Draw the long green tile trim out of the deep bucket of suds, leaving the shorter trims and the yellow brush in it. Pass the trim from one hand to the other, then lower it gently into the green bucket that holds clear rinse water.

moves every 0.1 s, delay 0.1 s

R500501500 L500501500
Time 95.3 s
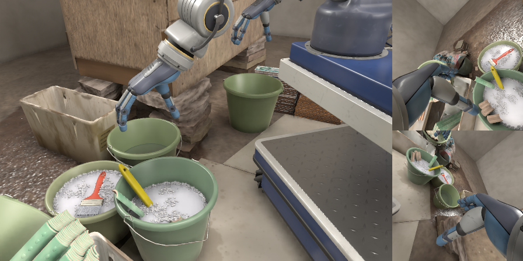C530 R544550469500600500404500473081t513490603i518589604m503590605r489590602e568427456 L479563375500600500596500527080t513510603i518411604m503411605r489410602e540443376

hold
Ri501500500r500491501
Rm501500500r500464495 L499500501
Ri502500500m502500500r502447472 L498500502
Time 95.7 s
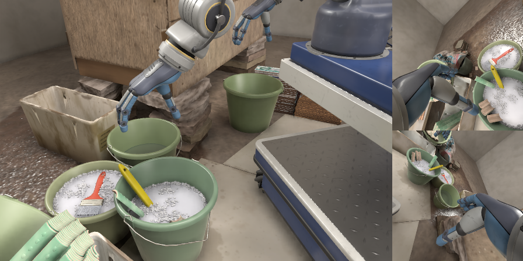C530 R544551469500600500404500473081t513490603i518589604m503590605r489583603e569427455 L480563375500600500596500527080t513510603i518411604m503411605r489410602e540443375

Rr502458456
Rr502482465
Rr501497483
Rr500499494
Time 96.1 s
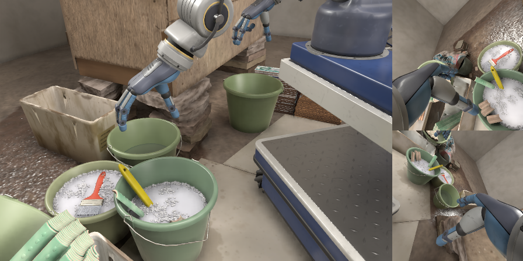C530 R544551469500600500404500473081t513489603i520589604m505590605r491534560e568427456 L479563375500600500596500527080t513510603i518411604m503411605r489410602e540443376

Rr500500495 L501501499
Lm500501500
L500500500i498500500m500516499r500509501
Li496500500m500537488r500536496
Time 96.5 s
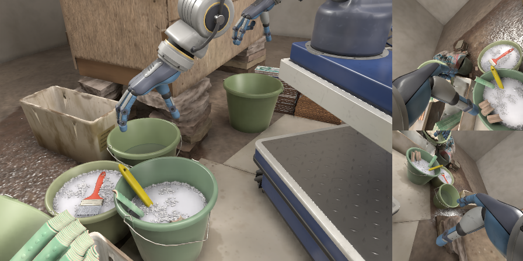C530 R544551469500600500404500473081t513489603i520589604m505590605r491534556e568427456 L480563375500600500596500527080t513510603i518411604m503412605r489410602e540443376

Li496500500m501546468r502553473
Li497500500m502534463r502543457
Lr502519463
hold
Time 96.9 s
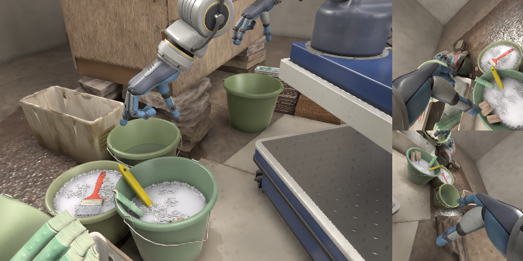C530 R544551469500600500404500473081t513489603i520589604m505590605r491534556e568427456 L479563375500600500596500527061t513510603i513411604m505463569r491467564e540443376

Lm500501494r500501494
Lt500499500i500501500r500500496
L499503499502498500500t500488501i500511501r500499497
L497507497505496501500t500485501i500515501
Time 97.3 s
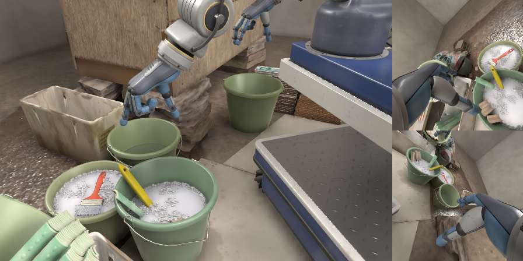C530 R544551469500600500404500473081t513489603i520589604m505590605r491534556e568427456 L479563375500600501596500528055t513507604i513415605m505464563r491467556e539443375

L495512494508494501500t500491502i500508502m500500499r500500499
L494515493511492501500t501477500i501522500m500500498r500500498
L493517492513490501500t500493500i500507500m500500499r500500499
L492519492514488502500t501479496i501521496m500500498r500500498
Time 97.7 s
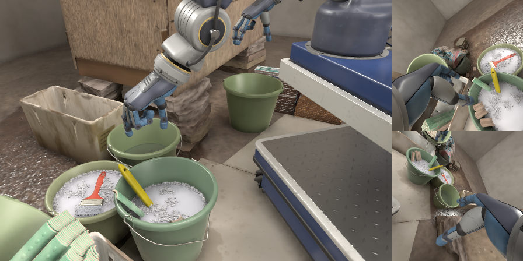C530 R544551469500600500404500473081t513489603i520589604m505590605r491534556e568427456 L477568373498599514593497537027t513489606i513434606m505464561r491466555e534446367

L492520491515488502500t499504499i499495499m500500501r500500501
L492520491515488502500t499510500i499490500
L492520491515488502500i499486501
L492520491515489502500t500507500
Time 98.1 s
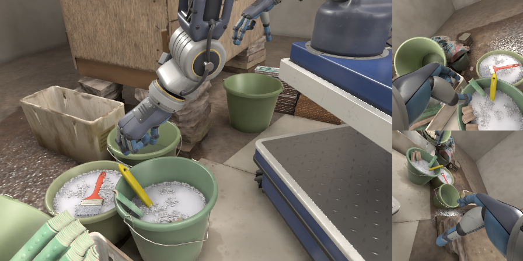C530 R544551469500600500404500473081t513489603i520589604m505590605r491534556e568427456 L474576370491594534585490552030t512490605i512431605m505464562r491466555e524454352

L492520491515489502500
L492520491515488502500
L493521491515488502500
L493521491514488502500
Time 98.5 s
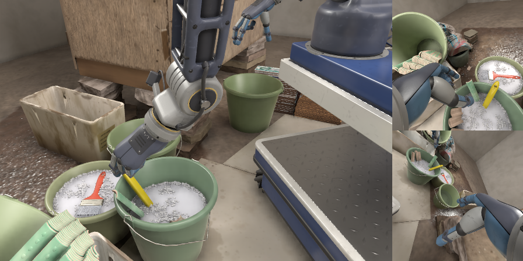C530 R544551469500600500404500473081t513489603i520589604m505590605r491534556e568427456 L470584366480584551575479563036t513494605i512427606m505464562r491466555e518465335

L492520492514488502500
L493520492515489502500
L494519492514490502500
L495516493511491501500
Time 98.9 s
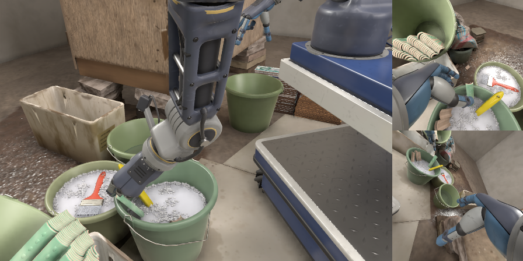C530 R544551469500600500404500473081t513489603i520589604m505590605r491534556e568427456 L466593363468570564564466569036t513494605i512427606m505464562r491466555e515479320

L495512495508493501500
L497509497506495501500
L498506499504497501500
hold
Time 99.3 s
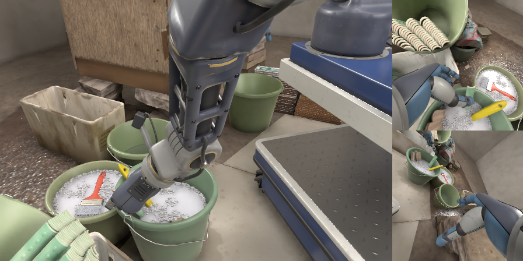C530 R544551469500600500404500473081t513489603i520589604m505590605r491534556e568427456 L464597361461562568558459570036t513494605i512427606m505464562r491466555e516490311

hold
Rt500501500i500499500m500499500 L500501500t500499500
Rt500512501i500485501m500488500 L498504503t500495500i500504500
Rt500512501 L496509508500501500500
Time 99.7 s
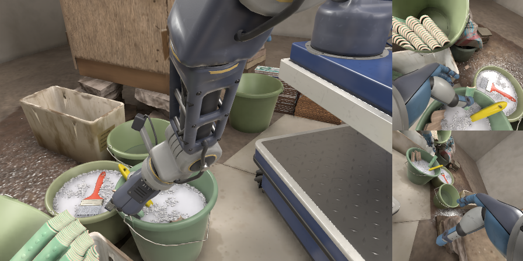C530 R544551469500600500404500473079t513493604i520584605m505586605r491534556e568427456 L464598362461561568558459570034t513493605i512428606m505464562r491466555e516491311

Rt500513501i500489500m500488500 L494512511t500496500i500504500
Rt500506500m500495500 L493512512501501500500t500496500i500504500
Rt500504500m500495500 L493511511501501500500i500505500
Rt500507500i500496500 L494509510t500496500i500505500
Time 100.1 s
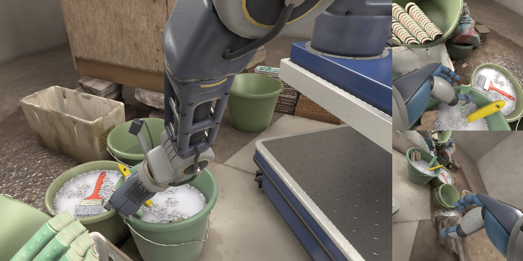C530 R544551469500600500404500473057t513504605i520573605m505575605r491534556e568427456 L461602366461561569559458569027t513488605i512433606m505464562r491466555e514495314

Rt500501500i500499500m500499500 L497507507500501500500t500496500i500505500
Rm500499500 L498504504t500496500i500506500
Lt500496500i500506500
Ri500501500 L500502501t500496500i500506500
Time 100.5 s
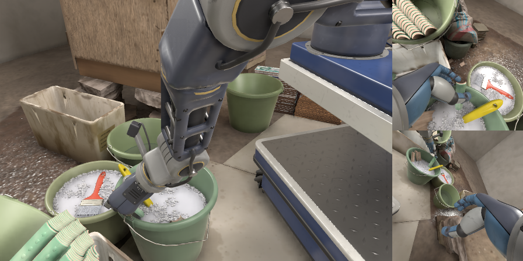C530 R544551469500600500404500473053t513507605i520572605m505573605r491534556e568427456 L460605369462561570560458568019t513484605i513439606m505464562r491466555e513498316

L500502501t500496500i500506500
L500502501t499495500i500506500
L501502501t500495500i501507500
L501503501t500495500i501507500
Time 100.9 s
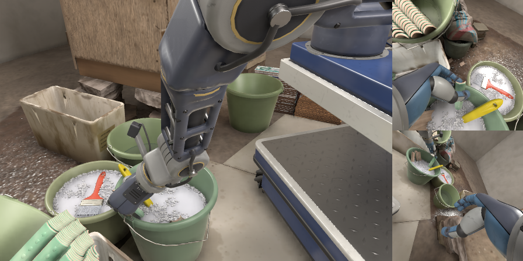C530 R544551469500600500404500473054t513506605i520572605m505573605r491534556e568427456 L460605369462561570560458568009t513478605i513448606m505464562r491466555e513499317

Lt500495500i501507500
Lt500495500i501507500
Lt500495500i501506499
Lt500495500
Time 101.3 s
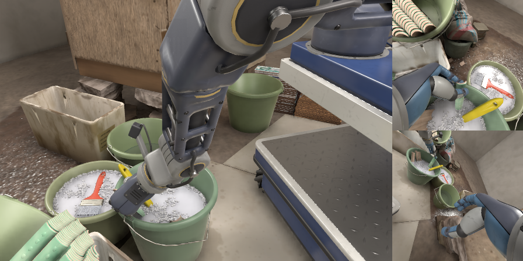C530 R544550469500600500404500473054t513506605i520572605m505573605r491534556e568427456 L460605369462561570560458568000t513472605i514455606m505464562r491466555e513499317

Lt500498500
L500502500t501489496i502511496m500500499r500500499
Lt502480491i504521490m500500497r500500497
L500501500t503473487i505527484
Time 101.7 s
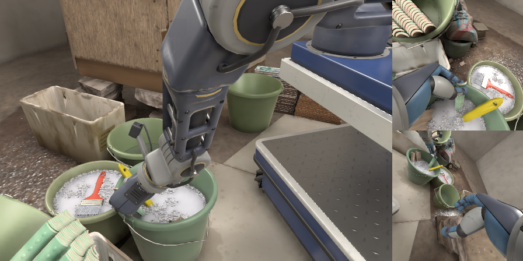C530 R544550469500600500404500473054t513506605i520572605m505573605r491534556e568427456 L461605369462561570560458568000t513470605i515457605m505464562r491466555e513499317

L501497502501501498500m500500497
R498502499 L503492504t503473487i505525485m500500497r500500498
R493501495496501500500 L506488506499500500500i505524486r500500498
R486500491493503500500 L508486508496500503500m500500497r500500498
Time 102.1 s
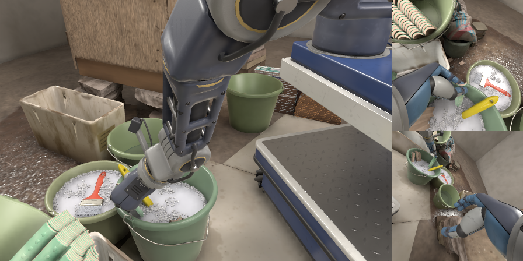C530 R543550468500600498404499474054t513506605i520572605m505573605r491534556e568427456 L462601371463561570560457568000t512470604i515459605m505463557r491466551e513495317

R479499487489504500500 L508484508493500507500r500500498
R475497483487506500500 L507480506491500509500
R472497480485506500500 L508472507490500511500t507473487m500500498r500499498
R470497479484507500500 L508462508490500512500
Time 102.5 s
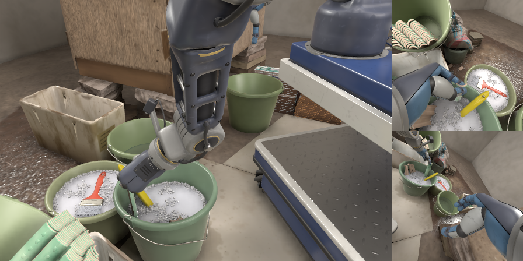C530 R534549462499598482402496481054t513506605i520572605m505573605r491534556e564428455 L465594373457564564563471572000t510470604i515460605m505463555r491466550e512490322

R469497479484507500500 L507454508491503511500
R468497478483507500500 L506450506493506508500m500499499r500499499
R468498478483507500500 L504450504496510505500
R468499478483507500500 L501450502499514503500
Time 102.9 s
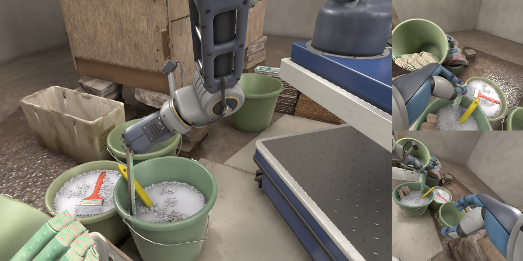C530 R519546450496590456400492494054t513506605i520572605m505573605r491534556e556431456 L468570376452564560573490568000t511470604i515459605m505463553r491465548e517469327

R468499478484507500500 L499449501500515501500e528452481
R468499479484507500500 L498450502500515500500
R470497479483507500500e489511508 L501450509500514500500
R470497478483507501500 L504454518500513500500
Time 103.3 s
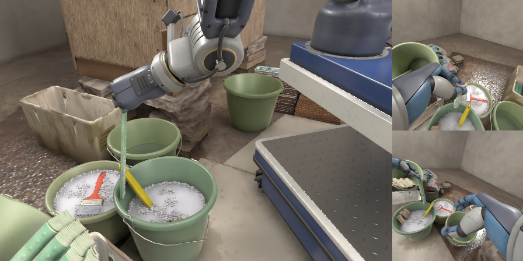C530 R505545440491576436400493506054t513506605i520572605m505573605r491534556e549435459 L468548378466564569586491551000t511470604i515459605m505462553r491464548e529449322

R470498478484507501500 L508467532500514500500
R469498477484507500500 L510479542500516500500t507472486i505523487r500499499
R469498477483507500500 L511489544500515500500
R470498478484507500500 L510495541500514500500
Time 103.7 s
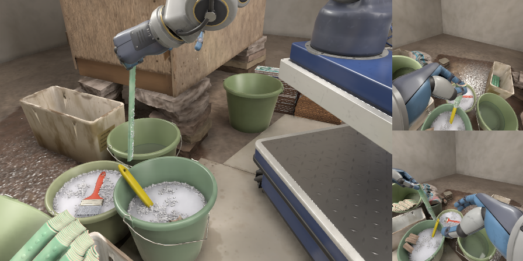C530 R491543429483558420402496518054t513506605i520572605m505573605r491534556e542441462 L473537394482564575595491531000t511470604i514459605m505462553r491464547e534443326

R474498481486506500500 L509499537500512500500
R479498484489505500500 L507500530500510500500
R485499489492504500500 L506500525500508500500
R490500493494503501500 L504500519500506500500
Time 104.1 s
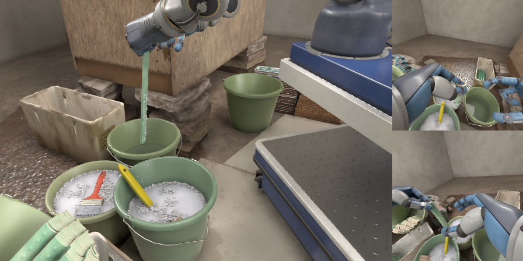C530 R482542422477545413403499525054t513506605i520572605m505573605r491534556e538445463 L476537407493564576598491517000t511470604i514459605m505462553r491463547e532444329

R495501496 L502500511
R498500498499500500500
R500500500
hold
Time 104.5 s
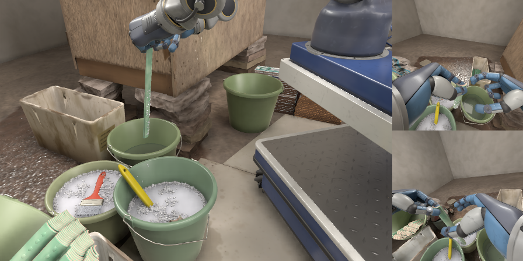C530 R480542421476541412404500527054t513506605i520572605m505573605r491534556e536447463 L477537411496564577599491513000t512470604i514459605m505462553r491463547e531445331

L500501500
Lt508472486
hold
L500501500
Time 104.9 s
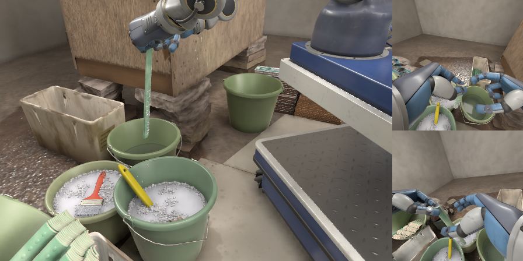C530 R480542421476541412404500527054t513506605i520572605m505573605r491534556e536447463 L477537411496564577599491513000t512470604i514459605m505462553r491463547e531445331

hold
hold
L500501501
hold
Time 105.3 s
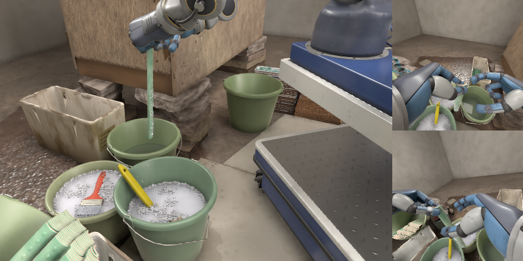C530 R480542421476541412404500527054t513506605i520572605m505573605r491534556e536447463 L477537411496564577599491513000t513470604i514459605m505462553r491463547e531445331

R499502498500501501500t500505500i500495500m500495500
R498505493500502502500
R497508488500504503500i500495500m500495500
R496510484501505504500t500504500i500495500m500495500
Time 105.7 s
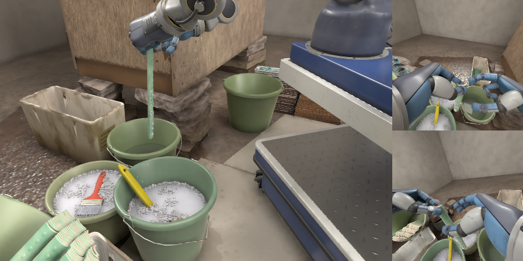C530 R480543419473540413404498529046t513510605i520568605m505568605r491534556e535449463 L477537411496564577599491513000t513470604i514459605m505462553r491463547e531445331

R495509484501504504500t500504500i500495500m500495500
R496508486500503504500t500504500i500495500m500495500
R497506490500503503500t500504500i500495500m500495500
R497504493t500504500i500495500m500495500
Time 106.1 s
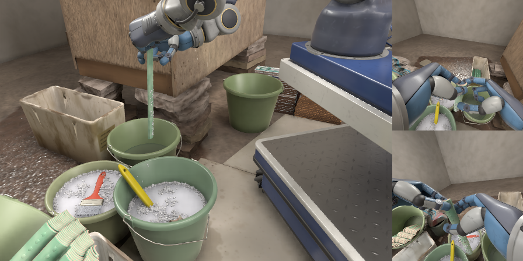C530 R478547412465539415407492535034t513515605i520561605m505562605r491534556e528456464 L477537411496564577599491513000t513470604i514459605m505462553r491463547e531445331

R498502496500502501500t500504500i500495500m500495500
Rt500505500i500495500m500495500
R500501501500500500500t500505500i500495500m500495500
Rt500505500i500495500m500495500
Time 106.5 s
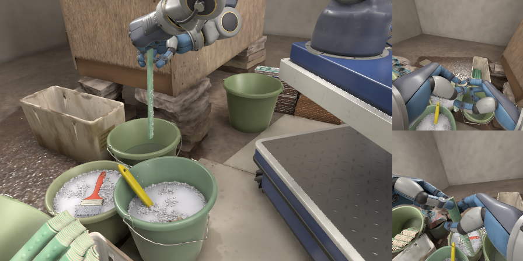C530 R477547411463539416407491536023t513520605i520555605m505555605r491534556e527457464 L477537411496564577599491513000t513470604i514459605m505462553r491463547e531445331

Rt500505500i500495500m500495500
R500500500t500505500i500495500m500495500
Rt499505500i500495500m500494500
Rt499505500i500495500m500494500
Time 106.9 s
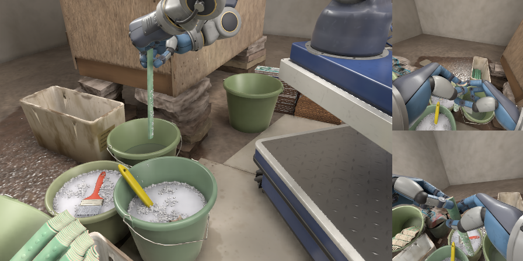C530 R477547411464539416407491536012t513525605i520550605m505550606r491534556e527457464 L477537411496564577599491513000t513470604i514459605m505462553r491463547e531445331

Rt500505500i500494500m500494500
Rt500506500i500494500m500495500
Rt500506500
Rt501506498i499496498m500497498
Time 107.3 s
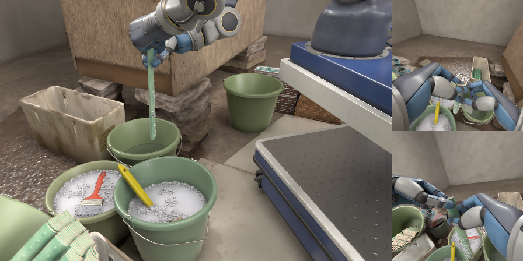C530 R477547411464539416407491536002t513529605i521545606m505544606r491534556e527457464 L477537411496564577599491513000t513470604i514459605m505462553r491463547e531445331

Rt502517493i497491495m499493495r500500498 L500500500i505522487
Rt503526487i496486493m499488492 Lt503485495i502512495
Rt503527486r500500497 Lt499500500i500501500
Ri496486494m500488493 Lt499502500i499498500
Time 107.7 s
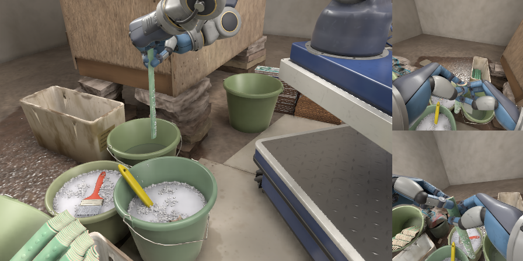C530 R477547411464539416407491536000t513532604i521543605m504542605r491534553e527457464 L477537411496564577599491513000t513471605i515458605m505462553r491463547e531445331

Rr500500498 Lt500504500i499497500
Rr500500498 Lt500508499i498486500m500501502r500501502
Rt504527487m500488493r500500498 Lt501521499i498470499m500500505r500501504
Li499475498m500500505r500501504
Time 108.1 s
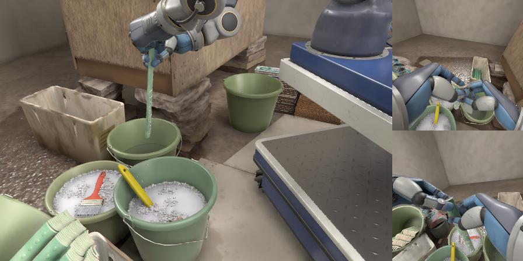C530 R477547411464539416407491536000t512531604i522542605m504542605r491534551e527457464 L478537411496564577599491513014t513482605i513446606m505463555r491464549e531445331

Rr500501498 Lt500509500i500486499m500500503r500501505
Lt499500500m500500504r500501504
Lt500497500i500500501m500501504r500501504
Rt504528486r500501498 L500500500t500498500
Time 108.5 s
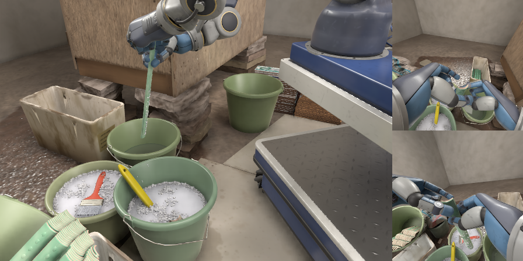C530 R477547411464539416407491536000t512531604i522542605m505543605r491535549e527457464 L478537410496564577599491513030t512490604i513431605m505463561r491466554e531445331

hold
L500500500
L500500500
L500498498
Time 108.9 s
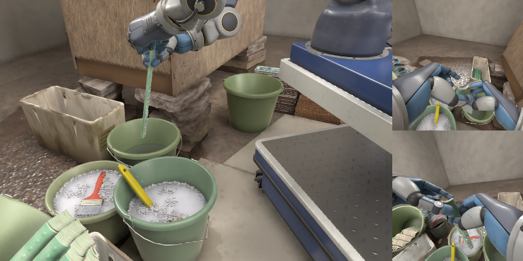C530 R477547411464539416407491536000t512531604i522542605m505543605r491536547e527457464 L477537410496564577599491513029t512490604i513432605m505464562r491466555e531445331

L501496495
R501501504 L501492490
R503502510500501502500 L500488485
R504504517501501504500 L501484481
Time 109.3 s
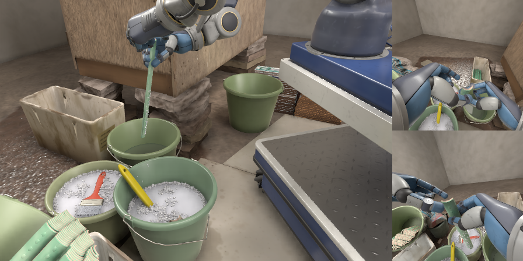C530 R477547412463539416407491536000t512531604i522542605m505543605r491536547e527457464 L478534407495564577599491513029t512490604i513432605m505464562r491466555e533443329

R505505524501501505500t505528486r500501500 L502481477
R507506531501501506500 L501478473
R510508538501501507500 L501476471
R510511543501502509500 L501478473
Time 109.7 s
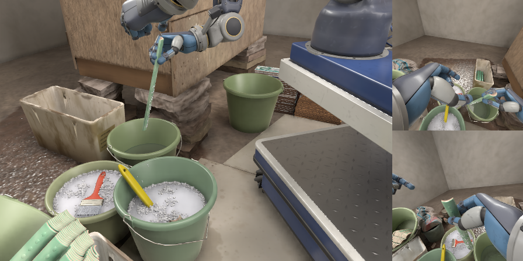C530 R481550426458537417409481537000t512531604i522542605m505543605r491536547e533462473 L478524395495564577599491514029t512489604i513432605m505464562r491466555e543436318

R511514546501502509500 L501481478
R510520543501502508500t506528486i494487493 L501485483
R509530537501502507500 L501489487
R506540527501501505500 L500494492
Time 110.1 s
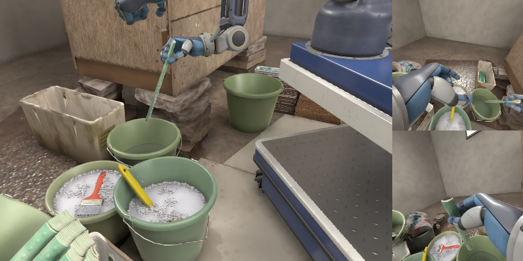C530 R485558444451533419413469540000t513531604i521542605m505542605r491536547e539475483 L479517386495564577599491514029t512489604i513432605m505464562r491466555e551434311

R503547515500501503500 L500498497
R501550506
R501551502
R500549500
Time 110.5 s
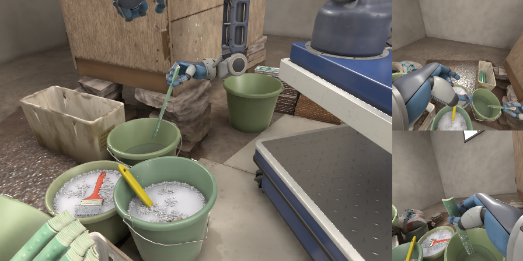C530 R486579448450531419415467540000t513531604i520542605m505542605r491536547e538497487 L479516386496564577599491513029t512489604i513432605m505464562r491466555e551434310

R500547500
R500543500
R499537500
R499528500
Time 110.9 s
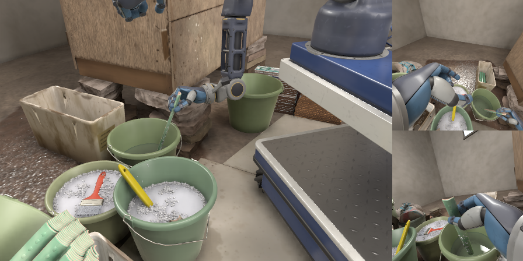C530 R485598448450531419415467540000t513531604i520542605m505542605r491536547e538515486 L479516386496564577599491513029t512490604i513432605m505464562r491466555e551434310

R500521500
R500513500
R500506500
hold
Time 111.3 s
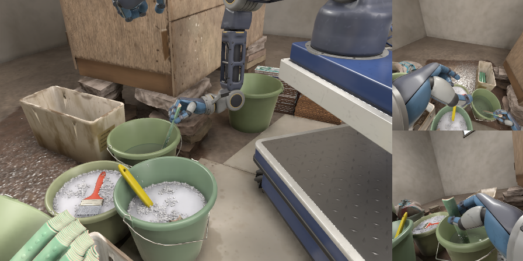C530 R485604448450531419415467540000t513531604i520542605m505542605r491536547e538521485 L479516386496564577599491513029t512490604i513432605m505464562r491466555e551434309

Rt505528486m499489494
hold
R500503501
R500508501
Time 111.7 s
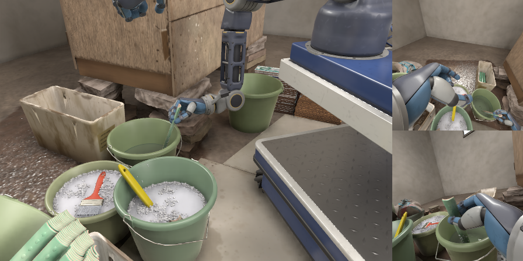C530 R485604448450531419415467540000t513531604i520542605m504542605r491536547e538521485 L479516386496564577599491513029t512489604i513432605m505464562r491466555e551434309

R501512500500501499500
R501515500
R500515500500501499500
R500513500500501499500
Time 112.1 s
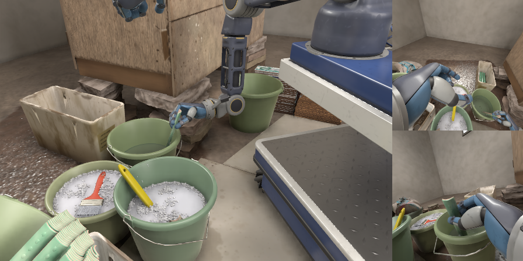C530 R486609448449532420415468541000t513531604i520542605m504542605r491536547e538525484 L479516386496564577599491513029t512490604i513432605m505464562r491466555e551434309

R500510500
R500509500500501500500
R500507500
R500505501500501499500
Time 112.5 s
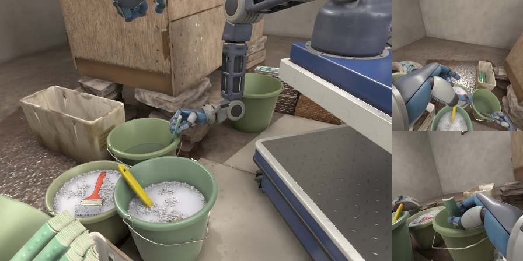C530 R486613448449532421415468542000t513531604i520542605m504542605r491536547e538529483 L479516386496564577599491513029t512490604i513432605m505464562r491466555e551434309

R500504501
R500502500
hold
Rt504528485
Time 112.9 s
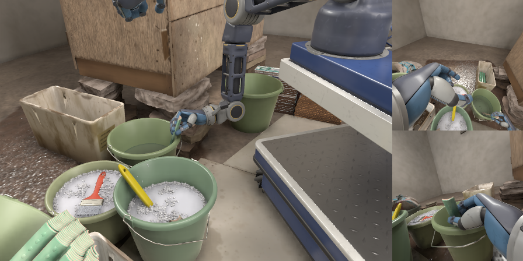C530 R486614448448533421415469543000t513531604i520542605m504542605r491536547e538530483 L479516386496564577599491513029t512489604i513432605m505464562r491466555e551434309

hold
Rt502515495i497493497m500494497
Rt500499500i500499500m500499500
Rt500498500i500502500m500502500
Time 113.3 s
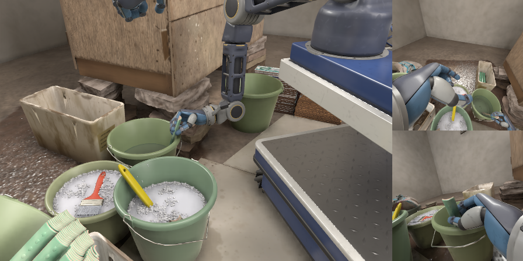C530 R486614448448533421415469543000t513531604i520543605m503542605r491536547e538530483 L479516386496564577599491513029t512489604i513432605m505464562r491466555e551434309

Rt500496500i501504500m500504500
Rt500491500i501512500m500513500r500499502
Rt500479500i501524500m500524500r500498505
Rt500483500i500520500m501520500r500498506
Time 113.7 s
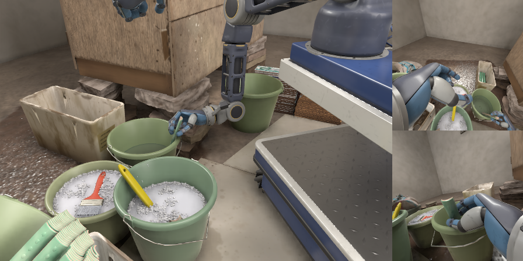C530 R486614448448533421415469543015t513523605i521551605m503551605r491536548e538530483 L479516386496564577599491513029t512489604i513432605m505464562r491466555e551434309

Rt500491500i499512500r500499505
Rt500499500m501504500r500499503
Ri499501500m501501500r500500502
hold
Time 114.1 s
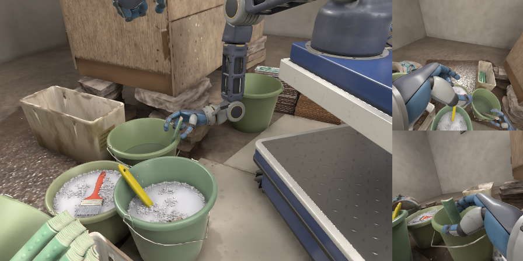C530 R486614448448533421415469543044t513511605i520567606m505568605r492534555e538530483 L479516386496564577599491513029t512490604i513432605m505464562r491466555e551434309

Rr500500501
hold
R500500501
hold
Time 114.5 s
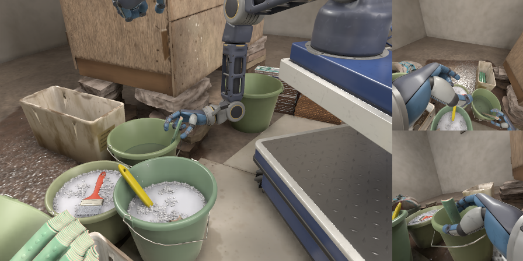C530 R486614448448533421415469543044t513511605i520568605m505567605r492534555e538530483 L479516386496564577599491513029t512489604i513432605m505464562r491466555e551434309

hold
R501500500
hold
R501500502
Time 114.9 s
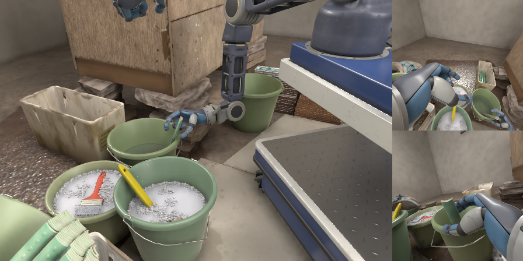C530 R486614448448533421415469543044t513511605i520568605m505567605r492534555e539530483 L479516386496564577599491513029t512489604i513432605m505464562r491466555e551434309

R503498505
R506495509
R508493513
R510488517
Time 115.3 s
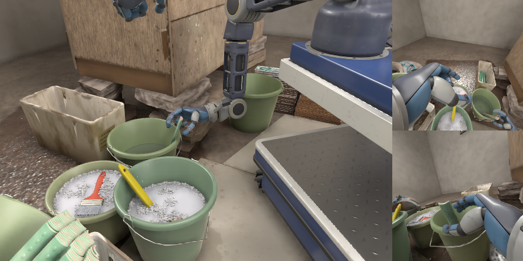C530 R488612451448533421415469543044t513511605i520568605m505567605r492534555e539529484 L479516386496564577599491513029t512490604i513432605m505464562r491466555e551434309

R513482520
R514475521
R513467519
R511463517
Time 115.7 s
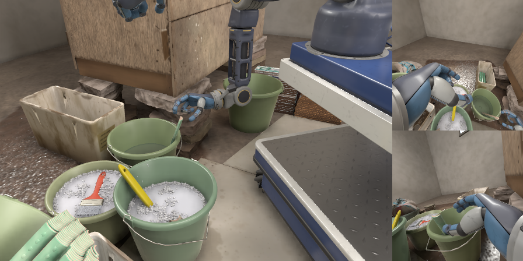C530 R494601460448533421415469543044t513511605i520568605m505567605r492534555e543516489 L479516386496564577599491513029t512489604i513432605m505464562r491466555e551434309

R509463515
R508467512
R507472510
R506478509
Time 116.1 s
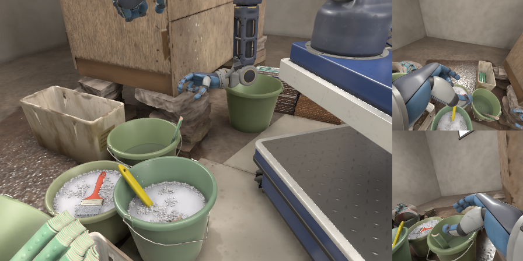C530 R497586466448533421415469543044t513511605i520568605m505567605r492534555e546501491 L479516386496564577599491513029t512489604i513432605m505464562r491466555e551434309

R504484506e506485502
R502490504e506491502
hold
hold
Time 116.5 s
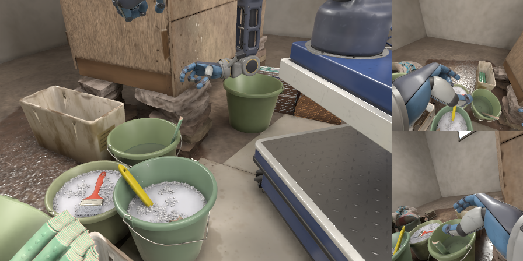C530 R499581468448533421415469543044t513511605i520568605m505567605r492534555e548497492 L479516386496564577599491513029t512489604i513432605m505464562r491466555e551434309

hold
hold
hold
hold
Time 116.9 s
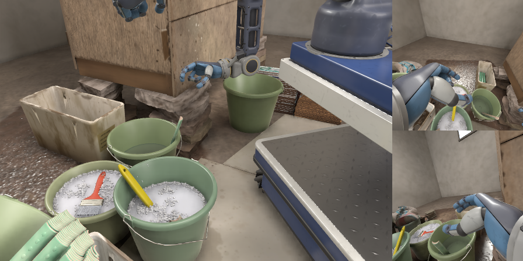C530 R499581468448533421415469543044t513511605i520568605m505567605r492534555e548497492 L479516386496564577599491513029t512490604i513432605m505464562r491466555e551434309

hold
hold
hold
R500501501
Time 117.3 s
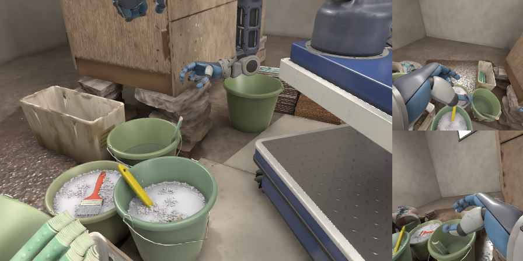C530 R499581468448533421415469543044t513511605i520568605m505567605r492534555e548497492 L479516386496564577599491513029t512489604i513432605m505464562r491466555e551434309

hold
R500501500
hold
hold
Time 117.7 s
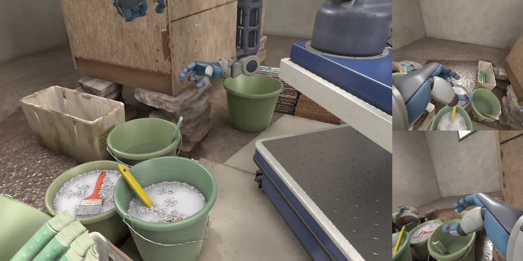C530 R499581468448533421415469543044t513511605i520568605m505567605r492534555e548497492 L479516386496564577599491513029t512489604i513432605m505464562r491466555e551434309

hold
hold
hold
hold
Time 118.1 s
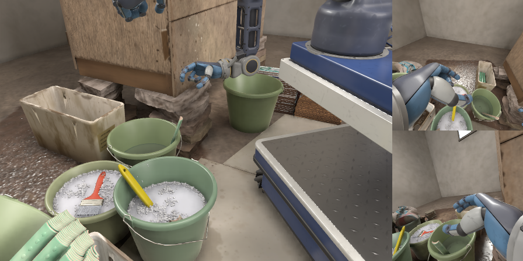C530 R499581468448533421415469543044t513511605i520568605m505567605r492534555e548497492 L479516386496564577599491513029t512490604i513432605m505464562r491466555e551434309

hold
hold
hold
hold
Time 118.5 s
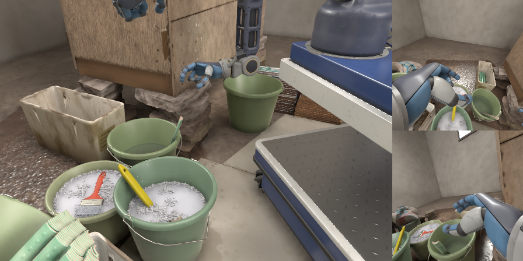C530 R499581468448533421415469543044t513511605i520568605m505567605r492534555e548497492 L479516386496564577599491513029t512490604i513432605m505464562r491466555e551434309

done
